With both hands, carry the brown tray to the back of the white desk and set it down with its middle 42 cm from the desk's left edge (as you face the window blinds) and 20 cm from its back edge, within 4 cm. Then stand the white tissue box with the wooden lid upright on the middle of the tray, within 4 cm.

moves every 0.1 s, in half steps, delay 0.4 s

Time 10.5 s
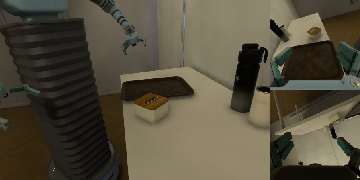C523 R409550358588547493522473594120e317498397 L496533495511543410403523499120e455463566

hold
R502504498506504498500 L500500494498494502500
R504508496515510491487 L499498486494486508486
R510510493525518482500 L499498478489478515500
R517512491535526476483 L496500470485468519474
R521514489538536472500 L495502458483458525500
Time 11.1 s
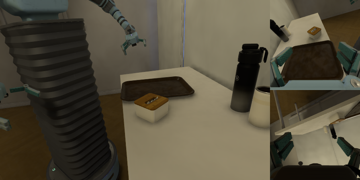C523 R409550358588547493522472594120e317498397 L497533495511543410403523499120e455463566

R521514487540548470486 L495504448484450533480
R523516487540558474500 L497502442484448537500
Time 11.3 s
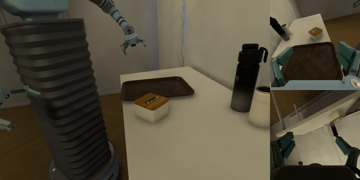C523 R410551358590543492525464590108e318499398 L496533493515541410402518492112e454464566

R527518486541562480486 L498500438486446541478
R527516488541564488500 L500498440491446543500
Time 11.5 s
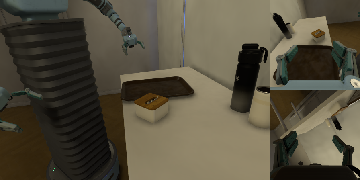C523 R412553357593535488530449581097e321502400 L496533489524537410403510478092e451467566

R527514490542568491487 L500494440491446547477
R526510492542566493500 L502490440491448551500
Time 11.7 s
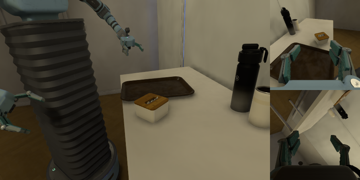C523 R415554355593528475537434565086e325505404 L496534483537536414409496459078e445473566

R528508496544564495488 L500488440491452555477
R526504496548558497500 L500490438491458557500
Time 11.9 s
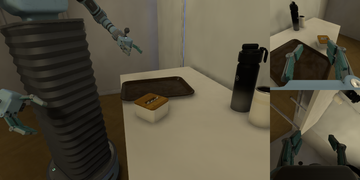C523 R418556354587527459545423545076e330508411 L496534477548538421421480442064e438480564

R526500494552554497488 L500492434490462561487
R528496498558548495500 L498488428490466565500
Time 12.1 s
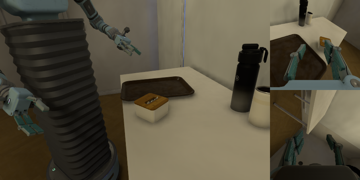C523 R421558353576532443551416520066e335511418 L496533470557544431439466428048e431488559

R532494506562538492488 L495484424492468565500
R535494516568530490500 L495482422492468565500
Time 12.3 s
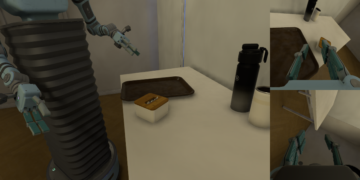C523 R424558352562541433551414494056e342513425 L496532464558554439460453421033e427498550

R533492520570524490488 L493480422494466564500
R533484522570522490500 L491478424498468562500
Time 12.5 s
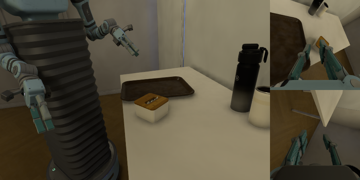C523 R426558352550554432546417467046e350514427 L496531457553564445484444419026e427506537

R533476522570520490492 L492478428499470558500
R533470522572520492500 L490478438501474552500
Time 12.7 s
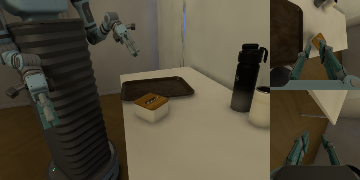C523 R430558353543568441537427443037e357514426 L496530448543574448508440420026e432512522

R532468524574520494500 L491482452505478542500
R530464528574520496500 L494488468504486526500
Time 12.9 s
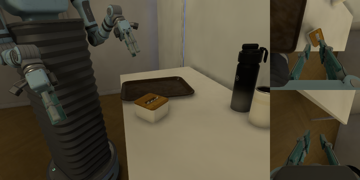C523 R434557356542580457528443423027e362514420 L495528440531582452532443424026e438513506

R526462529572520498500 L497494488
R526458531574522500500 L498498500498500502500
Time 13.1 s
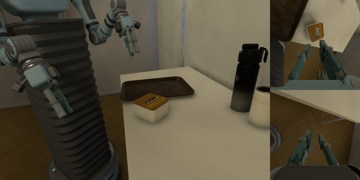C523 R438554359542587475520464409021e366513413 L494525432518587454551452429026e444510493

R524458531572522500500
R526454531574522498500
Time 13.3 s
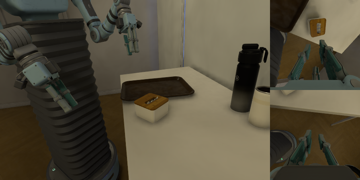C523 R441551362543590496512490401021e370511403 L493524427509590457563462432026e449507484

R526452529572522498500 L500500500
R526452529572524500500
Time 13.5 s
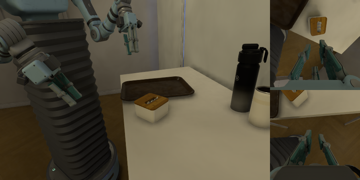C523 R444547366544588517505516401021e373508395 L493523426508590457564463433026e450506482

R526450531574522502500
R524454529570520500500
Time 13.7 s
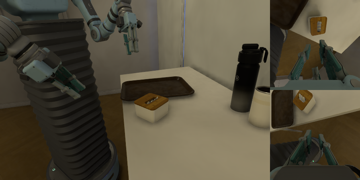C523 R447542370546581536497542409021e376505389 L493523427507590457564463433026e450506482

R521460523562518500500
R515472513544514501500
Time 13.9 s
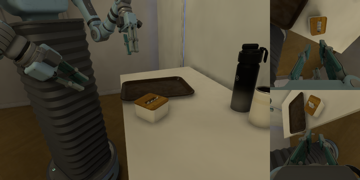C523 R450536373550568553491565424021e378502385 L493523427507590457564463433026e450506483

R506488504520508501500
hold
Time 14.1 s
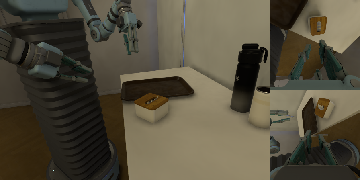C523 R453531377554553566486582445021e379499382 L493523427508590457564462433026e450506482

hold
hold
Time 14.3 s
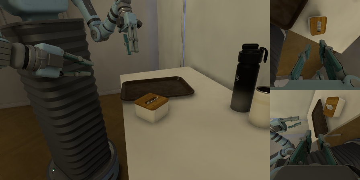C523 R455527379558538572483592465021e381498381 L493523427508590457564462433026e450506482

hold
hold
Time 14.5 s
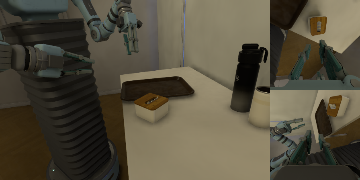C523 R456526379559535573482594470021e381498381 L493523427507590457564462433026e450506482

R500506500e500506500 L500506500e498506498
R500518500e500518500 L500518500e498518498
R500530500e500532500 L500530500e500532498
R500540500e500542500 L500538500e500542498
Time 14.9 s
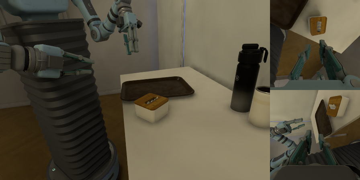C523 R456526379560535572482594470021e381498381 L493523427508590457564462433026e450506482

R500548500e502544500 L500548500e498546500
R500550500e502542500 L500550500e496546502
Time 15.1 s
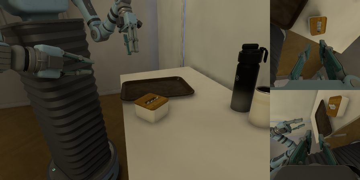C523 R456527379560535572482594470021e381498381 L493524427508590457564462433026e450506483

R500546500e502540500 L500548500e496544500
R500540500e500542500 L500540502e500542498
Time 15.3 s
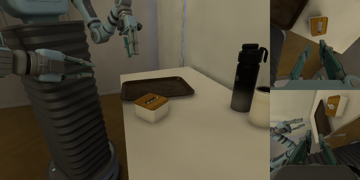C523 R456530379560535572482594470021e381501381 L493527427508590457564463433026e450509483

R500538500e500542500 L500536502e500540498
R500542500e500542500 L500540500e500542498
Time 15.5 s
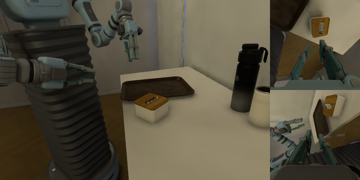C523 R456536379560535572482594470021e381506381 L493533427508590457564463433026e450514483

R500542500e500542500 L500542500e498542498
R500540500e500542500 L500542500e498542498
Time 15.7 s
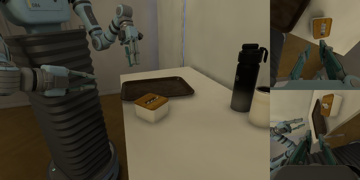C523 R456541379560535572482594470021e381511381 L493538427508590457564463433026e449519483

R500540500e500542500 L498542500e498542498
R500540500e500542500 L498540500e500542498
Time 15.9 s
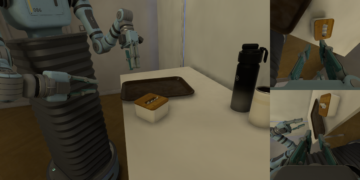C523 R456545379560535572482594470021e381515381 L493542427508590457564462433026e450524483

R498540500e500542500 L500538500e500542498
R498540500e500540500 L500538500e500540498
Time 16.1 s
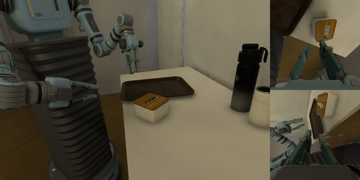C523 R456550379560535572482594470021e381520381 L493547427508590457564462433026e450528483

R500540500e500540500 L500540502e500540500
R500538500e500540500 L500540500e500540500
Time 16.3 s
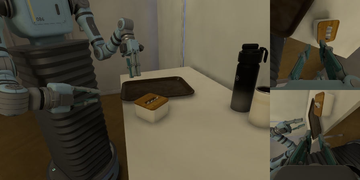C523 R456555379560535572482594470021e381524381 L493552427508590457564462433026e449533483

R500540502e500542500 L500540500e500540498
R500536502e500542500 L500534500e502540496
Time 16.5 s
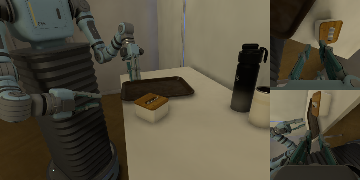C523 R456559379560535572482594470021e381529381 L493556427508590457564462433026e450537483

R500526500e498540500 L500524500e506536496
R500514500e498524500 L500514500e504522496
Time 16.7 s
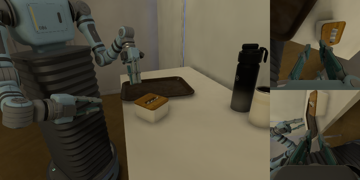C523 R456563379560535572482594470021e381533381 L493560427508590457564462433026e450542483

hold
hold
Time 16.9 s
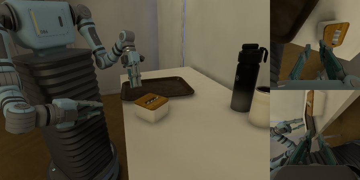C523 R456568379560535572482594470021e381538381 L493565427508590457564463433026e450546483

hold
hold
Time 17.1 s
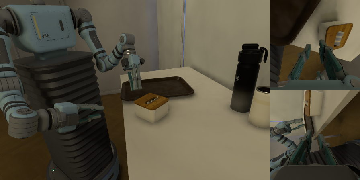C523 R456571379560535572482594470021e381542381 L493568427508590457564462433026e450550483

R500500500
L500510498
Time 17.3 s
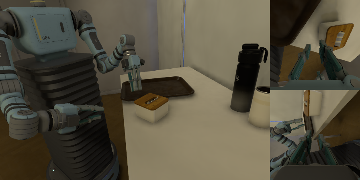C523 R456571379560535572482594470021e381543381 L493568427508590457564462433026e450551482

L500526492502498502500
L501540484
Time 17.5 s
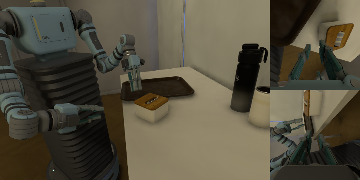C523 R456571379560535572482594470021e381543381 L493568427508590457564462433026e450551482

L503550478504500502500
L509544475
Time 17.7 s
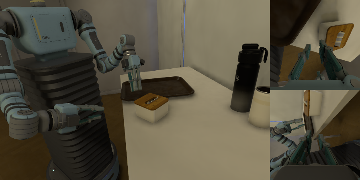C523 R456571379560535572482594470021e381543381 L493568427508590457564462433026e450551482

L518526473
L530512468498498498500
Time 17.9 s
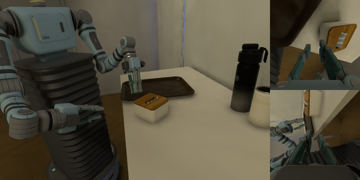C523 R456571379560535572482594470021e381543381 L493572425507590458565464433026e449551482

L536504464496498496500
L542502457
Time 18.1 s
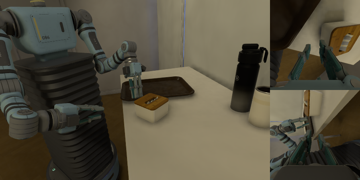C523 R456571379560535572482594470021e381543381 L494577423506591459565466432026e448551480

L545502455496500494500
L547502453496500494500
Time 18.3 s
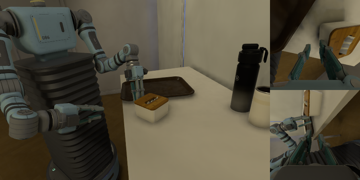C523 R456571379560535572482594470021e381543381 L496580419506591459565466432026e449550478

L545502453496500494500
L542500457
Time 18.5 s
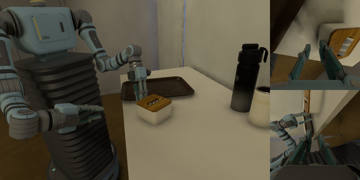C523 R456571379560535572482594470021e381543381 L500580415506591458565464433026e451548476

L538500464496498494500
L527500474
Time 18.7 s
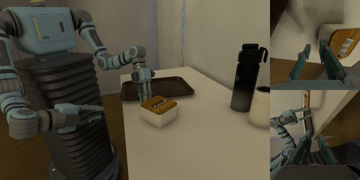C523 R456571379560535572482594470021e381543381 L505581410507590457565463433026e455545473

L513498487
hold
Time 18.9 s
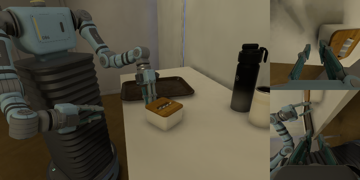C523 R456571379560535572482594470021e381543381 L510581405508590456564462433026e459541470

L500498500
hold
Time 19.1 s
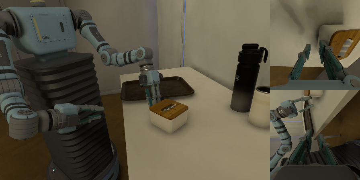C523 R456571379560535572482594470021e381543381 L513582402509589456564461434026e462537467

hold
L501492516500502494500
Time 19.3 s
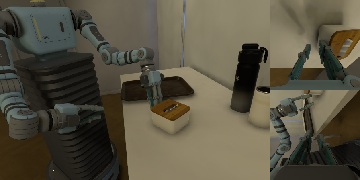C523 R456571379560535572482594470021e381543381 L514581401510589455564460434026e463535466

L500482534499504488500
L505478558499504482500
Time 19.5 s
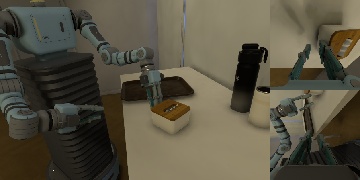C523 R456571379560535572482594470021e381543381 L514581401510589455564460435026e463535466

L515476577501502478500
L524476597503502476500
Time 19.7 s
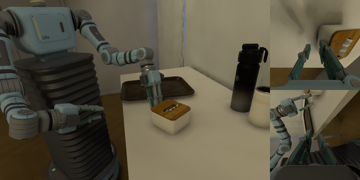C523 R456571379560535572482594470021e381543381 L514581401511589455563459434026e463535466

R500500500 L533478608504502474500
L537482612506500472500
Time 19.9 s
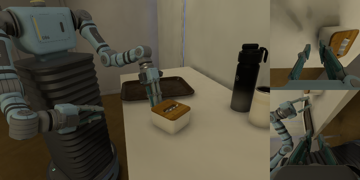C523 R456571379560535572482594470021e381543381 L514579406515588454560455434026e461539469

L537486614508500473500
L535490616508500473500
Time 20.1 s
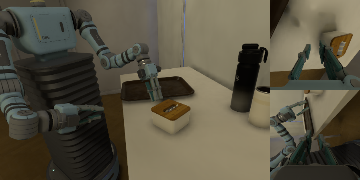C523 R456571379560535572482594470021e381543381 L516576415523586454555450433026e458544475

R500500504 L535494616508500473500
R507502516500496500500 L537498618510500473500
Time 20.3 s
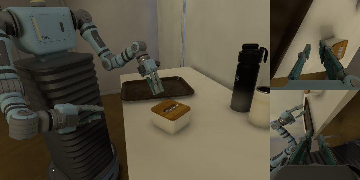C523 R456571379560535572482594470021e381543381 L520573427532584455550445433026e458548485

R518504533500494500500 L537500620512500473500
R529506552502492498500 L535502618514500473500
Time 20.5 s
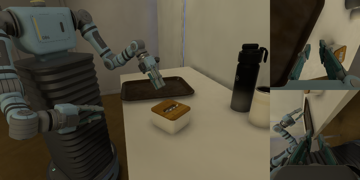C523 R456571379560535572482594470021e381543381 L524572439540581457544442431026e459550496

R536510568502488498500 L535502618515500475500
R541510584502486498500 L535504618515500475500
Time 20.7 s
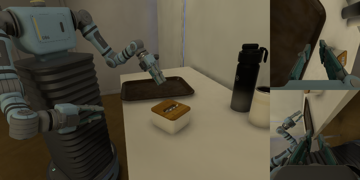C523 R456571380559535573482594470021e381543381 L527571452548578460538440429026e459550509

R546512597502486498500 L533504616515500477500
R546514603500486498500 L533506616517504479500
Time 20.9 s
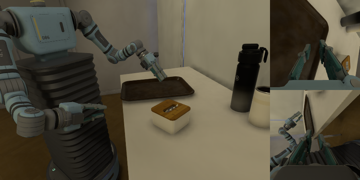C523 R459572384557534574483594470021e383543383 L531571465556574463532440427026e459547524

R544516602500486498500 L535510614519506481500
R535520590498488500500 L528516599515508485500
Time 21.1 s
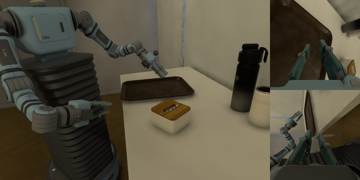C523 R463573393554533578486594470021e387544386 L535571478562571467526441424026e459540538

R529526576498490500500 L521524583511512489500
R519526555496494500500 L511528557504514492500
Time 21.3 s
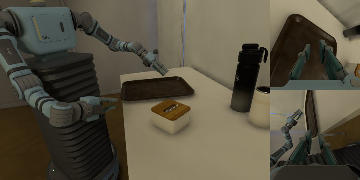C523 R468575404550532581488595470021e392544392 L538572490568567470520443420026e459530550

R510524537 L504526536496512492500
R503514518 L499516516496506496500
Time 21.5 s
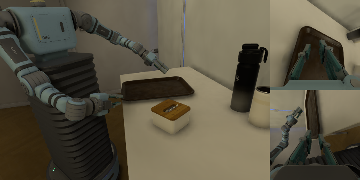C523 R473577415546531583491595470021e397543397 L542573502571564471514447416026e461519558

L498506504
L500500500500500500500
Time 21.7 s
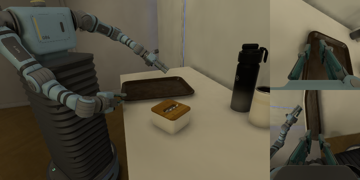C523 R475579423543532585492595469021e401542401 L544576510572563469508449414026e461512561

hold
hold
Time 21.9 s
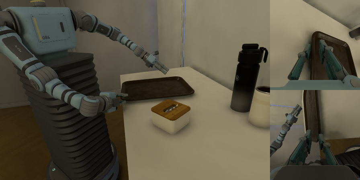C523 R476582426542533585492594468021e402541403 L544579513572560465503447415026e460512561

R503512510 L500510496
R503520520 L500522492
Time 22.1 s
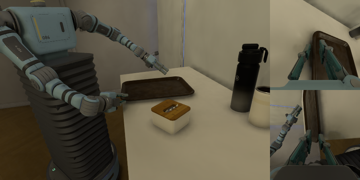C523 R476582426542533584492594467021e402541404 L544579513572560464502447415026e460513561

R503522524 L499528488
R503518522 L499526488
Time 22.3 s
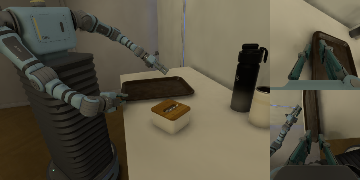C523 R476582426542533584491594467021e402541404 L544579513572560464502447415026e460513561

R505510522 L499520486
R505504518 L499514486
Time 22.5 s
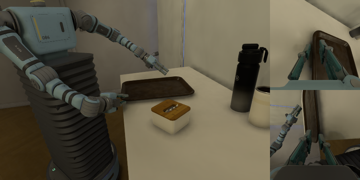C523 R477584428542533584491594467021e403541404 L544581513572560464502447415026e459514561

R503500510
R500500504500502500479 L498502498500500500474
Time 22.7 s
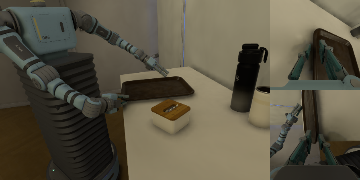C523 R477586430542533584491594468021e404540404 L544584512572560464502447415026e457520559

R500504500 L498502502
R498508500 L498502506
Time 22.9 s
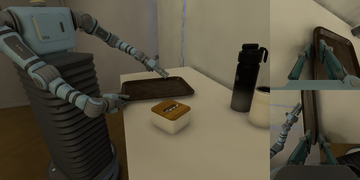C523 R478587433542533584491594467021e404540405 L544586510572560464502447415026e456524557

L500500504
hold
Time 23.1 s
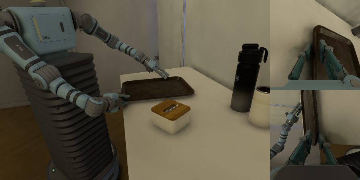C523 R478587433542533584491594467021e404540406 L544586510572560464502447415026e456525556

hold
R500502498
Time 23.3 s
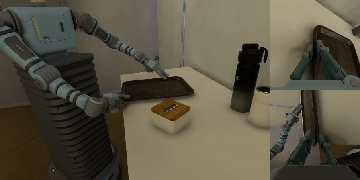C523 R478587433543533584491594468021e404541407 L544587510572560464502446416011e455526556

R500502498498498500500
hold
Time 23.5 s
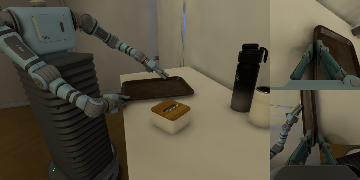C523 R478588433543533584491594467011e404540406 L544587510571560464503446416011e455525557

hold
R508488496 L506488498
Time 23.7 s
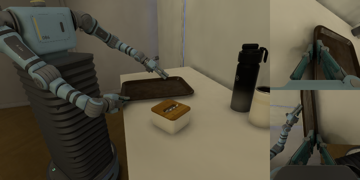C523 R478588433543533584491594468006e404540406 L544587510571560464503446416010e455525557

R515474491 L514472495
R525456486 L521458491
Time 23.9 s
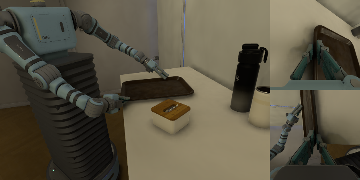C523 R478588433543533584490594468006e405540406 L544587510571560464503446416010e455525557

R529446484 L527446488
R537432482 L533432486504502498500
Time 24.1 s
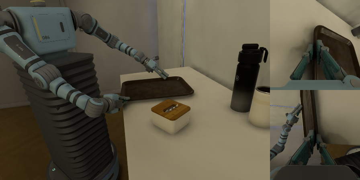C523 R478588433542533584490594468006e405539406 L544587510571560464503446416010e455525557

R543422481 L541420486
R545414483 L547414483
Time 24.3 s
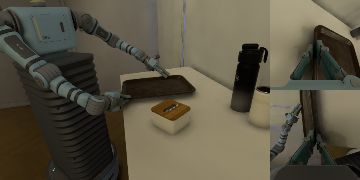C523 R480584432542534584490594468006e406539406 L546583510572560464504445416010e457524557

R547414485 L551412483
R549412487500502496500 L557412485502504498500
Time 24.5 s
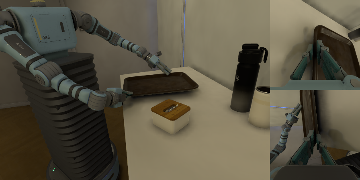C523 R484578431542534584490594468006e408537405 L549577508572560464504445416010e460521557

R548410491 L559412484502504496500
R546414493498504498500 L561416484502504496500
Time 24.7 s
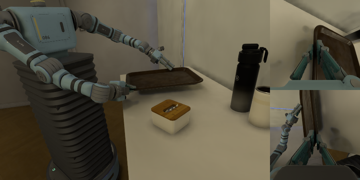C523 R488569429542534584490594467006e411533404 L554568506572560464504446416010e464515557

R546416499498506498500 L563416486502506494500
R542422503500506498500 L563422488502506494500
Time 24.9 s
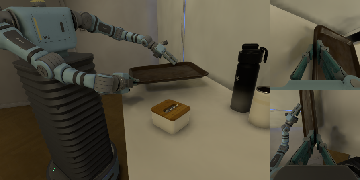C523 R494560428542534584490594468006e414528402 L560559505571561464504446416011e467512556

R538428506500506498500 L561428488502506494500
R533436508500506498500 L555436489502504494500
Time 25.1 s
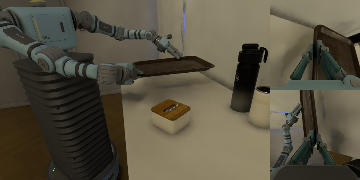C523 R499551427544533584490594468006e418522401 L566550503570561462502445416011e471512553

R527448508500506498500 L546450491502502496500
R521460509500506498500 L538462496504502496500
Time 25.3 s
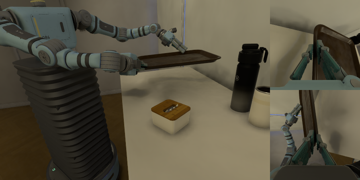C523 R504542427546534582489594467006e421515400 L573541502569561460499445416011e476514547

R515470509 L528472496504502496500
R506484506500502498500 L514484499504500496500
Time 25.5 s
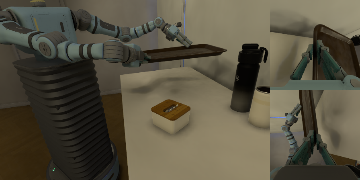C523 R508534428548534581488594468006e424509400 L579533500567560457496444417011e482514538

hold
hold
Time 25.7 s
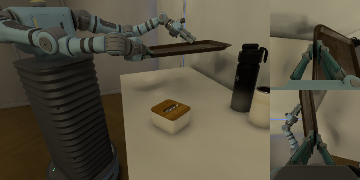C523 R511529428550534580487594468006e425505400 L584528499567560455495444417011e487511531

hold
L500504500
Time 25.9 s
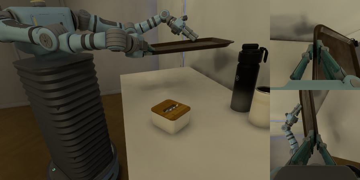C523 R513527429551534579487594469006e426502401 L587526499566560454493444417010e490508526

R500508500e500510502 L500510500e498514500
R500518502e500520502 L500520502e498524500
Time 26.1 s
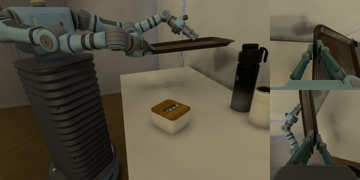C523 R513527429551533579487594469006e426503401 L587525499566559454493444417010e490507525

R500528502e500530502 L500530502e498534500
R500534500e500538502 L500538502e498542502
R498542500e500544500 L500548500e498550502
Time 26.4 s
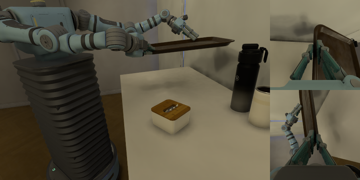C523 R513527429551534579487594469006e426503401 L587526499566559454493444417010e490507525

R498550500e500540500 L500552500e496550502
R498548500e500534498 L500548502e496548502
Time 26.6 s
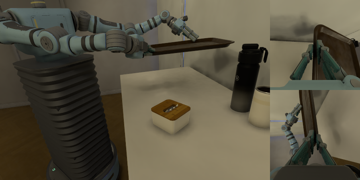C523 R513529429551533579487594469006e426506401 L587527499566559455493444417010e490509525

R498546500e502534500 L498546502e498548502
R500540500e502536500 L500542502e498546502
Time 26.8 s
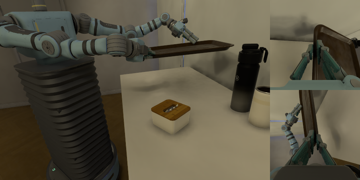C523 R513533429551533579487594469006e426509401 L587532499566559455493444417010e490513525

R500540500e500542500 L500540500e498546500
R500540500e500546502 L500540500e498546500
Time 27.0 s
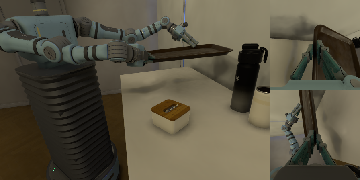C523 R513538429551533579487594469006e426514401 L587537499566559455493444417010e490518525

R498542500e500544500 L500542500e498546502
R498538500e500540500 L500540500e498544502
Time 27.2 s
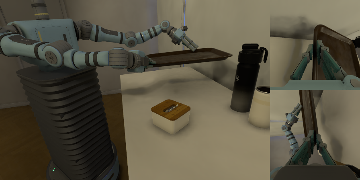C523 R513544429551533579487594469006e426518401 L587542499566559455494444417010e490523525

R498536500e500538500 L500536500e498542502
R500536500e500536500 L500536502e498542502
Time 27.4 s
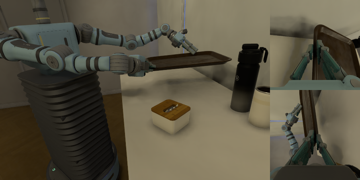C523 R513548429551533579487594469006e426522401 L587547499566559455494444417010e490527525

R500540500e500540500 L500540502e498546502
R500540500498500498500e500544500 L500542500e498548502
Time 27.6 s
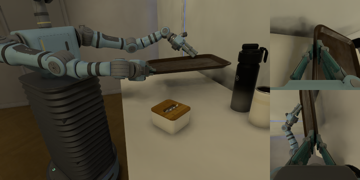C523 R513553429551533579487594469006e426527401 L587552499566559455494444417010e490532525

R498538498e500544500 L500538500e498544500
R498536500e500538500 L500534500e498540500
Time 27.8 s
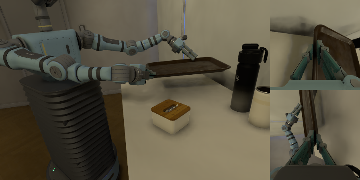C523 R513557429551533579487594469006e426531401 L587556499566559455494444417011e490536525

R498534500e500534500 L498532500506500496500e500538500
R498532500e502530500 L498534500e498538500
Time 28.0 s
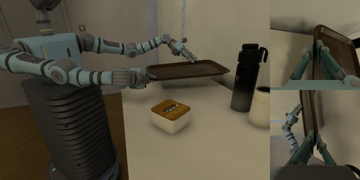C523 R513562430551533579487594469006e426536401 L587561499567559455494444417011e490541525

R500528500e502528500 L500530500e500534500
R500528500e502532500 L500528502e502534500
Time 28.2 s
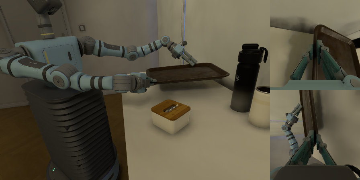C523 R513566429551533579487594469006e426541401 L587565499567559455494444417011e490545525

R498530500e500536500 L498530500e500538500
R498532498e500534500 L498532500e500538500
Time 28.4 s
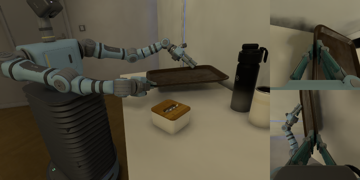C523 R513570430552533579487594469006e426544401 L587569499567559455493445417011e490549525

R498532498e502532498 L500532500e500536500
R500532500e502532500 L500532500e500536500
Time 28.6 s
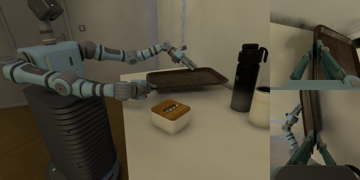C523 R513573430552533579487594469006e426548401 L587572499567559455493445417011e490552525

R500532500e500534500 L500532502e500536500
R498528500e500536500 L500530500e500536500
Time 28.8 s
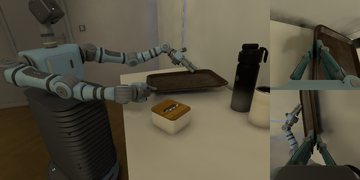C523 R513577430551533579487594469006e426552401 L587576499567559455493445417011e490556526

R498522500e500536500 L498522500e502532500
R498514498e500532500 L498514500e502526500
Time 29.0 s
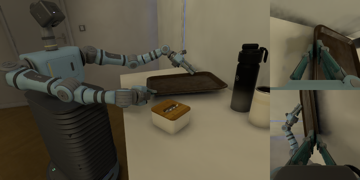C523 R513581429552533579487594469006e426555401 L587580499567559455493445417011e490560525

R500508500e500516500 L500504500504500496500e504518500
R500502500
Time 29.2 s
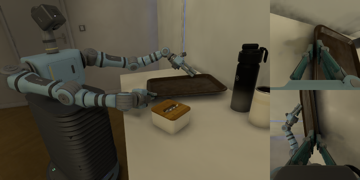C523 R513584430552533579487594469006e426559401 L587583499567559455493445417011e490564525

hold
hold
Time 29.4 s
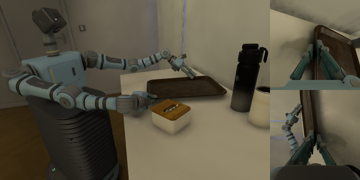C523 R513587430551533579487594469006e426563401 L587586499567560455493445417011e490567525

hold
R500498502498500498515
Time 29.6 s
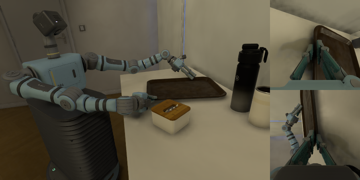C523 R513588429551533579487594469006e426565401 L587587499567560456494445417010e490569525

R500494502
R502494502
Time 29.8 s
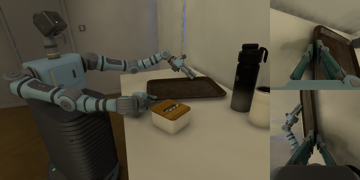C523 R513588429551533579487594469006e425566402 L587587499567559456494445417010e490569525

R500498500 L500500504
R498500492 L501500514504496496500
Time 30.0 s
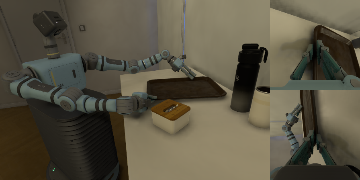C523 R513588429552533579487594469006e425566402 L587587499567559456494445417010e490569525

R493500486 L502500528504490498500
R491500481 L502500538504484498500
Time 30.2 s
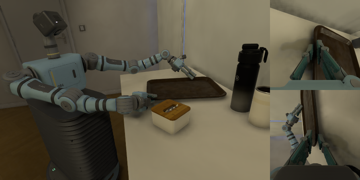C523 R513587430552533579487594469021e425566402 L587587499567559456493445417010e490569525

R491500477 L501500544504482496500
R491500477 L501500544504482496500
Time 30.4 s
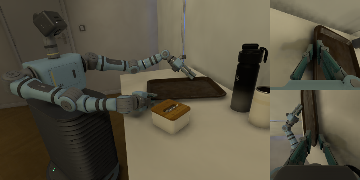C523 R513587430552533579488594468021e425566402 L587587499567559456494445417010e490569525

R491500479 L502502534502486500516
R493502486 L501500516502492502500
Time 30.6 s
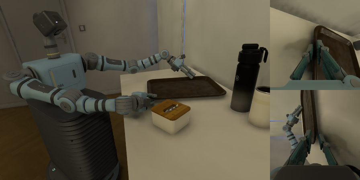C523 R512587428552533579488594468021e425567401 L587587503569559459498445416010e489569527

L500496502
hold
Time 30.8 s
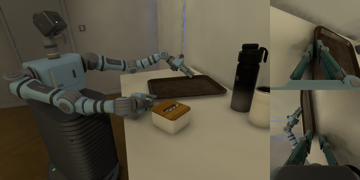C523 R511587425552533579488594468021e425567400 L587587508572559464503445417010e488570530

hold
L500500498
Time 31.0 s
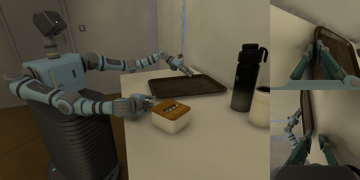C523 R510587423552533579488594468021e424568399 L587587511574559467507445417014e487570533

hold
hold
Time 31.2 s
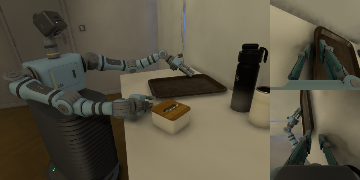C523 R510587423552533579488594468021e424568399 L587586511574559468508445417026e487570532

hold
R491492487498500498500 L484488507
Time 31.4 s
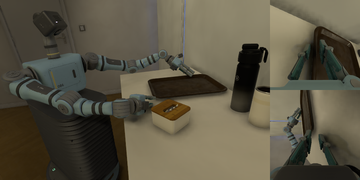C523 R510587423552533579488594468021e424568399 L587586511574559468507446416026e487570532

R480486469496502494500 L469472514498498500500
R471480450494504492500 L460452508494490506500
R468476432490506495500 L460434496487482515500
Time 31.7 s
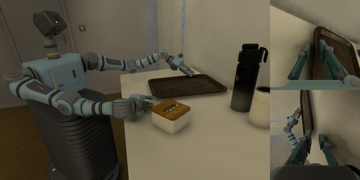C523 R510587423552533579488594468021e424568399 L587586511574559468507446416026e487570532

R465478414486508497500 L460420472479472519500
R460486398484510497500 L461412446471464522500
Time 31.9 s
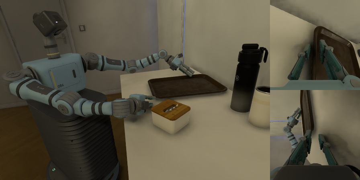C523 R510586422552534578488594468021e423569398 L586586511574559468508446416026e486570534

R457494390484510497500 L461426416461460522500
R455498386484510497500 L459450390455458525500
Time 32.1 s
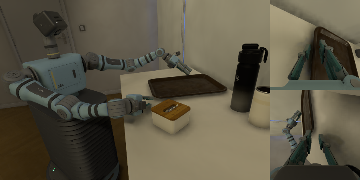C523 R507584417554534577490593465021e421574397 L582581512574560470511444418026e484568539

R455502388482512499500 L463476378456460527500
R453506389482514499500 L464488372458464527500
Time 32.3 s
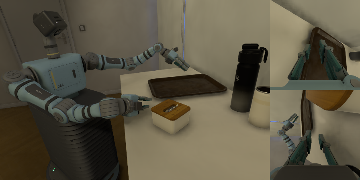C523 R503582408557538573490591461021e419576393 L578573510573563473523440424026e485566539

R451506391482514499500 L460496368460466528500
R451508393482514499500 L458500370462468528513
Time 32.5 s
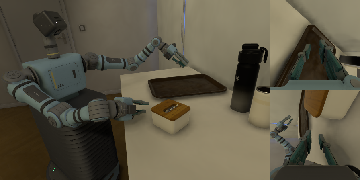C523 R498581396561541568489589456021e416576387 L573564502572565475539433437026e489566531

R454506403482514499500 L454502373464472528500
R461506420484512499500 L453500379466474528540
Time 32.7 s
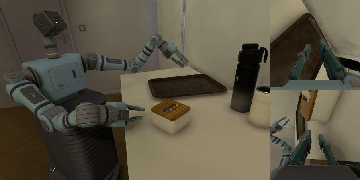C523 R494581384564545563488586451021e412576382 L569562489569568475553428455026e492567520

R470506438488508499500 L449498381466474530532
R477504455492506498500 L443498381468478530540
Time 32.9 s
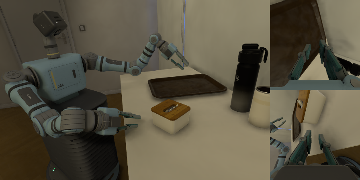C523 R489582373567548556485583446021e407577376 L565561476566570473565429474026e494568507

R488502475 L437498382468478532532
L433498384468478532538
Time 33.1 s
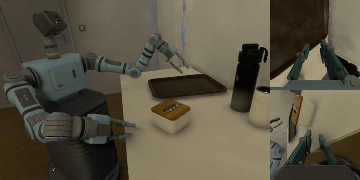C523 R484582362570551550483579442021e403576372 L561561462561573470575434491038e493567495

R500500500498502500500 L433498390472478532500
L431502388474476536500
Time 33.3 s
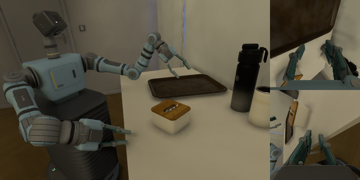C523 R480583355572553545482577438021e400576369 L555561449557576467581442507068e492566485

L433510392480474533500
L435518392484472533500
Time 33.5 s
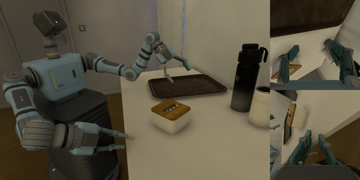C523 R479583352573554543481576437021e399576368 L549561436551578463586454521099e489565475

L444524399490472527500
L455526415493476520500
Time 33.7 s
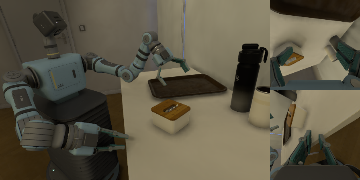C523 R479583352573554542481575437021e399576368 L541561423545579459588467533120e485563467

L466526434495480514500
L477518453496486508500
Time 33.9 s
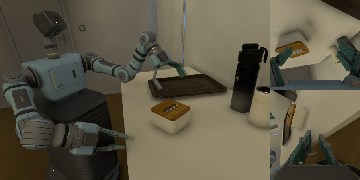C523 R479583352573554542480575437021e399576368 L534562411539582457588481544120e481561460

L491510477
L500504494498498500500
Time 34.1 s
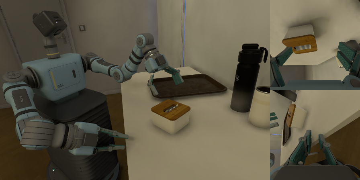C523 R479583352573554542480575437021e399576368 L528565400535584458584492554120e476558453

L502500502498500500500
hold
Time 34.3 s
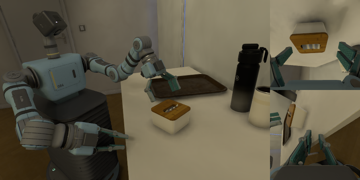C523 R479583352573554542480575437021e399576368 L524568392533586460579498561120e472556449

L502502500
L506514496
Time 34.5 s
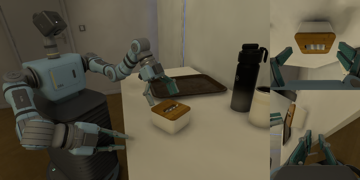C523 R479583352573554542481575437021e399576368 L522569389533586461577499563120e470555448

L510526491
L511532487
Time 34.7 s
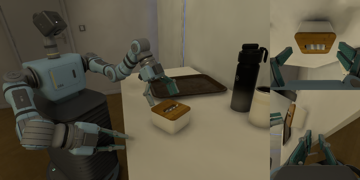C523 R479583352573554542481575437021e399576368 L522569389533586461577500564120e471555448

L513534485
L513532485
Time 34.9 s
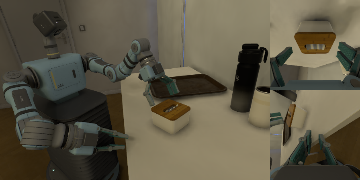C523 R479583352573554542481575437021e399576368 L522569389533586460577500563120e471555448

L513532485
L511532485
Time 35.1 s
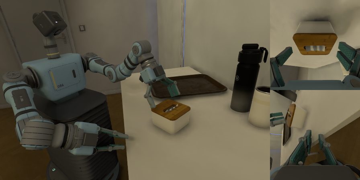C523 R479583352573554542481575437021e399576368 L523572388533586460577500563120e471555448

L509526487
L508514494
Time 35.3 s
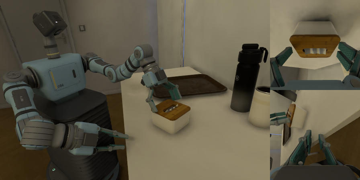C523 R479583352573554542481575437021e399576368 L525575387532586461577500563120e471555448

hold
L500500500
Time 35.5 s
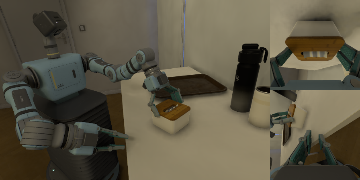C523 R479583352573554542481575437021e399576368 L526579385532586461577500563120e471555448

L500500500500500500484
hold
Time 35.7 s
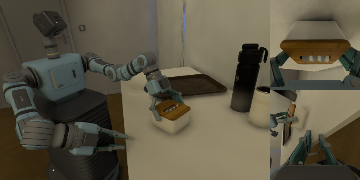C523 R479583352573554542481575437021e399576368 L527582384532586461577500563120e471554448

hold
hold
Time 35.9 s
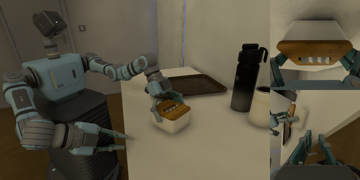C523 R479583352573554542481575437021e399576368 L528583383533586460577500563120e471554448

hold
hold
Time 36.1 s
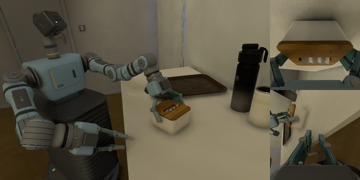C523 R479583352573554542481575437021e399576368 L527583383533586460577500563120e471554448

L500482504
L505462510500498500500
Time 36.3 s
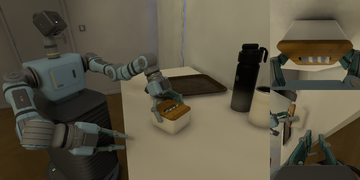C523 R479583352573554542481575437021e399576368 L528583383533586460577500563114e471554448

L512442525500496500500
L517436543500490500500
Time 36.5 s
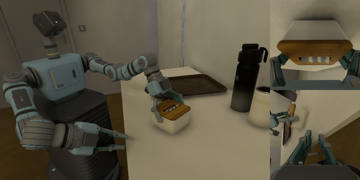C523 R479583352573554542481575437021e399576368 L528583383533586460577500563114e471554448

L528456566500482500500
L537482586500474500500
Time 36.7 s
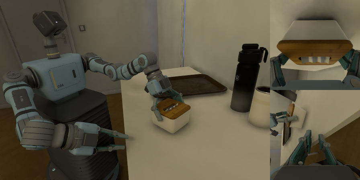C523 R479584352573554542481575437021e399576368 L528580384533586460577500563114e471553448

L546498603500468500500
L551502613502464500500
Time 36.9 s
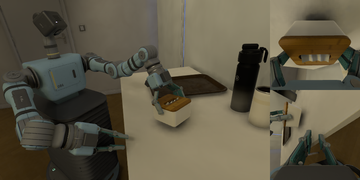C523 R479583352573554542481575437021e399576368 L529574387534586461576500565116e472550449

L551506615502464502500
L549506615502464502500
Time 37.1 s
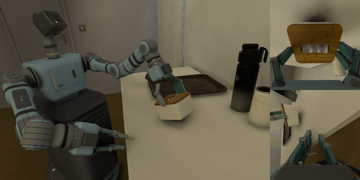C523 R479583352573554542481575437021e399576368 L533570395537585463571500571116e474551451

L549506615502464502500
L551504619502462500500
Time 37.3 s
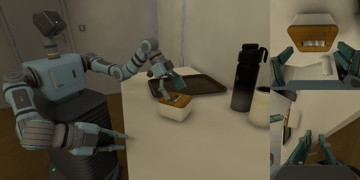C523 R479583352573554542481575437021e399576368 L538570406541585467561501579116e477557455

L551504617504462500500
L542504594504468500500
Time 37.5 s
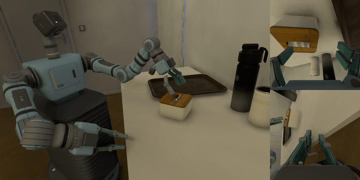C523 R479583352573554542481575437021e399576368 L543570418545585473551501586116e481561460

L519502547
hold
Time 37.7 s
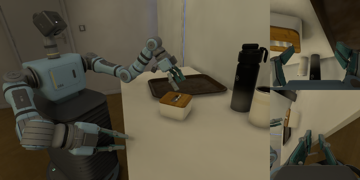C523 R479583352573554542481575437021e399576368 L548571431547586479538501592105e484563465

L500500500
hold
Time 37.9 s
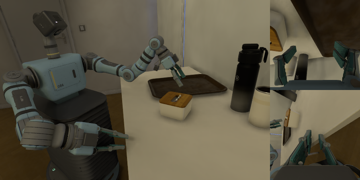C523 R479583352573554542481575437021e399576368 L554571443550586486526501597104e487564472

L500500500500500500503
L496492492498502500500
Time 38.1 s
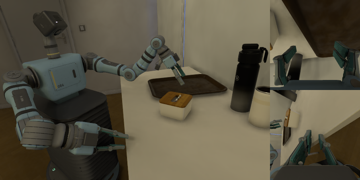C523 R479583352573554542481575437021e399576368 L555571446550586488522500598104e488564474

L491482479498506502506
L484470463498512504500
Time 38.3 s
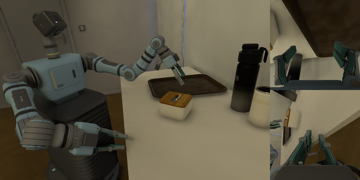C523 R479583352573554542481575437021e399576368 L555571446550586489522500598104e488564474

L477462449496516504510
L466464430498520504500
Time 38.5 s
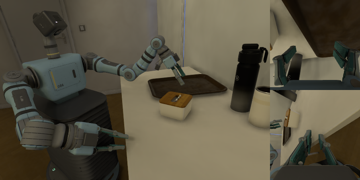C523 R479583352573554542481575437021e399576368 L555571446550586489522500598106e488564474

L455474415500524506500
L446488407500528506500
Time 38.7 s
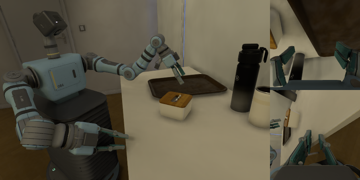C523 R479583352573554542481575437021e399576368 L554569443549586487525501597110e488562473

L442502407502528508500
L445516417504524508500
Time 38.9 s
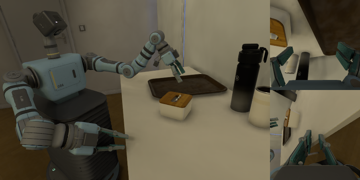C523 R479583352573554542481575437021e399576368 L551565437546587483531502595120e488558470

L454526435506520504500
L465528450504516502500
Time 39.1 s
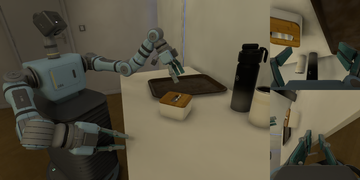C523 R479583352573554542481575437021e399576368 L546562427542588479540502592120e485553465

L476524463502512502500
L487516481502508502500
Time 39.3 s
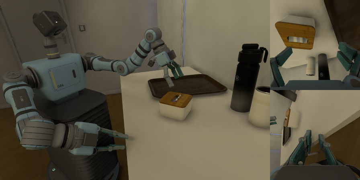C523 R479583352573554542481575437021e399576368 L539563417538590477549502587120e482551460

hold
L500500500
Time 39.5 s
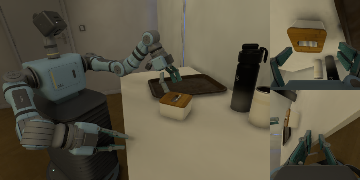C523 R479583352573554542481575437021e399576368 L535566411535591477555500584120e479551456

hold
hold
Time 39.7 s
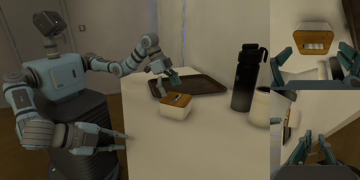C523 R479583352573554542481575437021e399576368 L532569407534591476558500582120e477551454

L504508498
L508522496
L512532493
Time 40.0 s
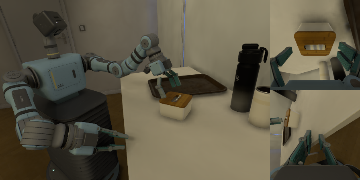C523 R479583352573554542481575437021e399576368 L532569407533591476559500581120e477551454

L513536491
L512534491
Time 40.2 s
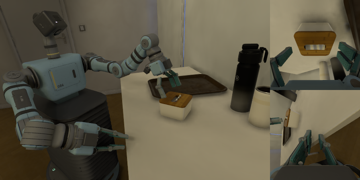C523 R479583352573554542481575437021e399576368 L532569407533591476559500581120e477551454

L512534491
L512534491
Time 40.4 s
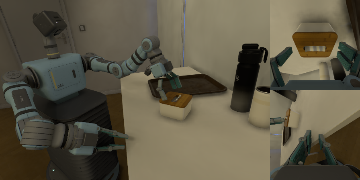C523 R479583352573554542481575437021e399576368 L534572406533591476559500581120e477552454

L512530491
L508520494
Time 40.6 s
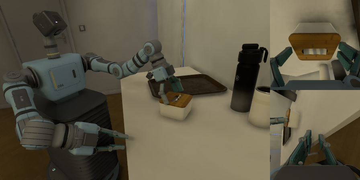C523 R479583352573554542481575437021e399576368 L535576405533591477559500581120e477553454

L502508498
hold
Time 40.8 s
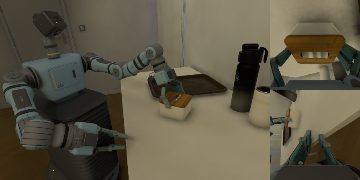C523 R479583352573554542481575437021e399576368 L536580404533591477559500581120e477554454

L500498500500500500483
L500498500
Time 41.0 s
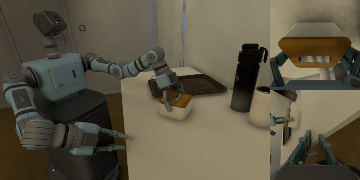C523 R479583352573554542481575437021e399576368 L537583403533592477559500581120e477554454

hold
hold
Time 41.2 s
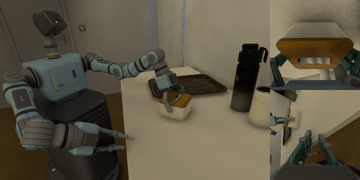C523 R479583352573554542481575437021e399576368 L538584403533591476558500581120e477554454

hold
hold
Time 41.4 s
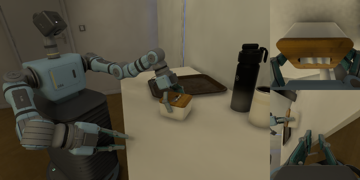C523 R479583352573554542481575437021e399576368 L538584403533591476558500581115e477554454

L502480504
L505460510
L510442527498494500500
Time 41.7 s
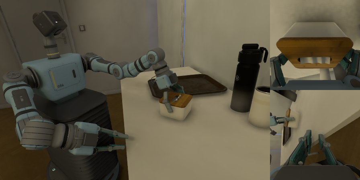C523 R479583352573554542481575437021e399576368 L538584403533591476558500581114e477554454

L517436547500488500500
L530456574500480500500
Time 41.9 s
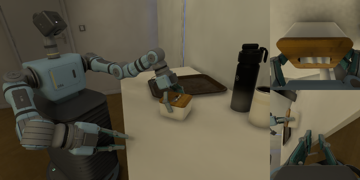C523 R479583352573554542481575437021e399576368 L538584403533591477559500581114e477554454

L540484596500474500500
L547500611500468500500
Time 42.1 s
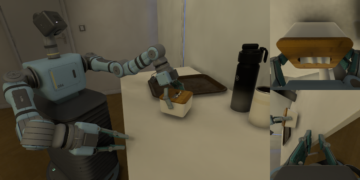C523 R479584352573554542481575437021e399576368 L538579405533591476558500581114e478551454

L547504619502466500500
L547504623504464500500
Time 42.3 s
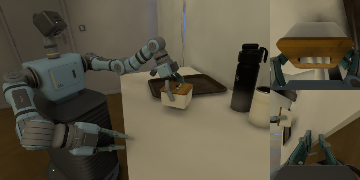C523 R479583352573554542481575437021e399576368 L541572411534591478554500584114e479548456

L550504625502462500500
L549504623502462500500
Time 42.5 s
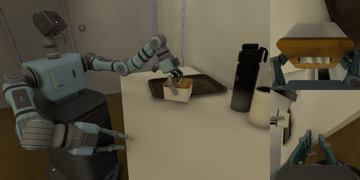C523 R479583352573554542481575437021e399576368 L545571422537591481544501590114e482551460

L549504621502464500500
L543510610502468500500
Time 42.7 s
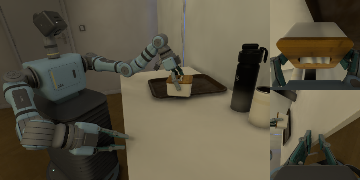C523 R479583352573554542481575437021e399576368 L550572434539591485533501594114e486555466

L535518590502474500500
L524530565502482498500
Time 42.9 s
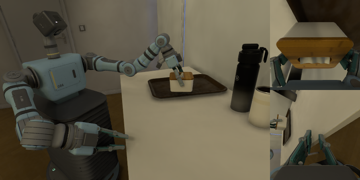C523 R479583352573554542481575437021e399576368 L556572448540591491520501598114e489556472

L514538537
L507536520
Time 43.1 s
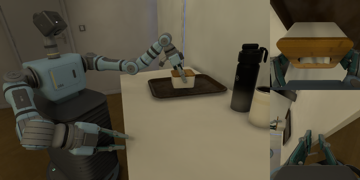C523 R479583352573554542481575437021e399576368 L561573460540592496507501600114e492556479

L502526508500498500500
L500514504
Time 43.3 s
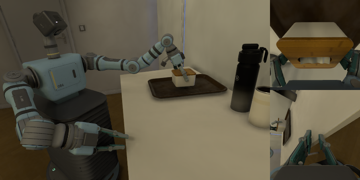C523 R479583352573554542481575437021e399576368 L564576469540592500498501600114e493556484

hold
hold
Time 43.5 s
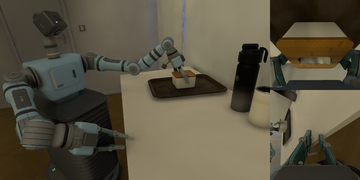C523 R479583352573554542481575437021e399576368 L566581472541591501497500600114e494559487

hold
L500502500500500500510
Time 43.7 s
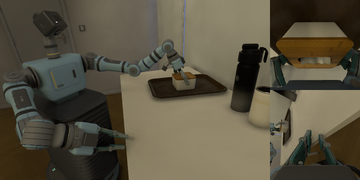C523 R479583352573554542481575437021e399576368 L566583473541591501496500600114e494561488

hold
hold
hold
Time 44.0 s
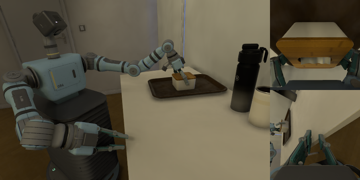C523 R479583352573554542481575437021e399576368 L566583473541591502496500600114e494562488

L500488500
L500470500
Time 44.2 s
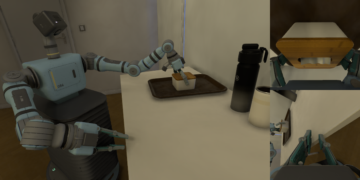C523 R479583352573554542481575437021e399576368 L566583473541591502496500600119e494562488

L498448500
L498430500
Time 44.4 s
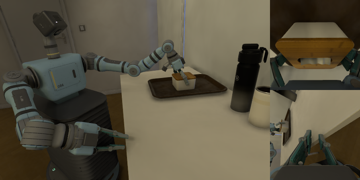C523 R479583352573554542481575437021e399576368 L566583473541591502496500600120e494562488

L500420500
L500414498
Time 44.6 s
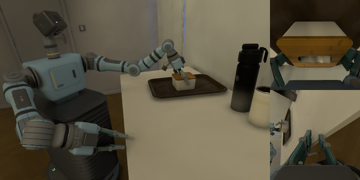C523 R479583352573554542481575437021e399576368 L566582473541591502496500600120e494561488

L500420500
L498436500
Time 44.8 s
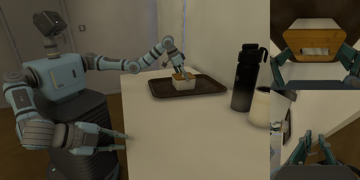C523 R479583352573554542481575437021e399576368 L566575473541591502496500600120e494557487

L500458500
hold
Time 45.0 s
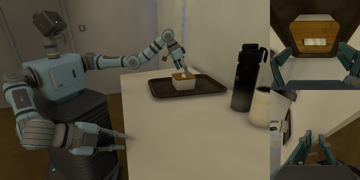C523 R479583352573554542481575437021e399576368 L566566473541591501496500600120e494550486

L500496500
hold
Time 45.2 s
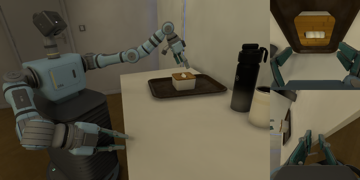C523 R479583352573554542481575437021e399576368 L566558473540591502496500600120e494540485

hold
hold
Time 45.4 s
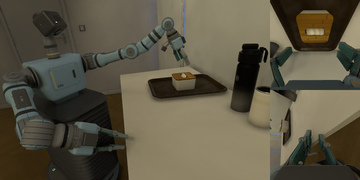C523 R479583352573554542481575437021e399576368 L566554473541591502496500600120e493534484

hold
hold
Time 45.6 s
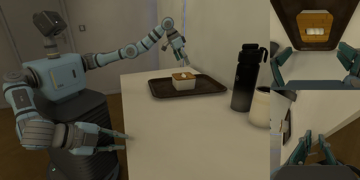C523 R479583352573554542481575437021e399576368 L566554473541591502496500600120e493534484

hold
hold
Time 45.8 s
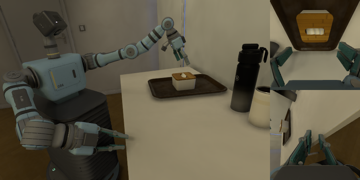C523 R479583352573554542481575437021e399576368 L566554473541591502496500600120e493534484

hold
hold
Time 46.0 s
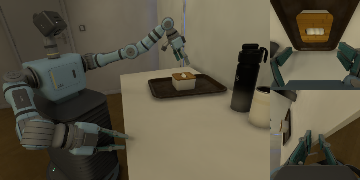C523 R479583352573554542481575437021e399576368 L566554473541591502496500600120e493534484

hold
hold
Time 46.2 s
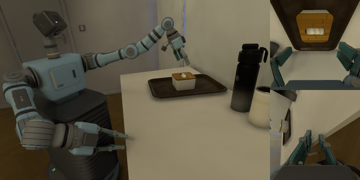C523 R479583352573554542481575437021e399576368 L566554473541591502496500600120e493534484

L500500500
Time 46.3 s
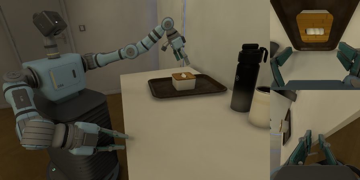C523 R479583352573554542481575437021e399576368 L566554473541591502496500600120e493534484

done
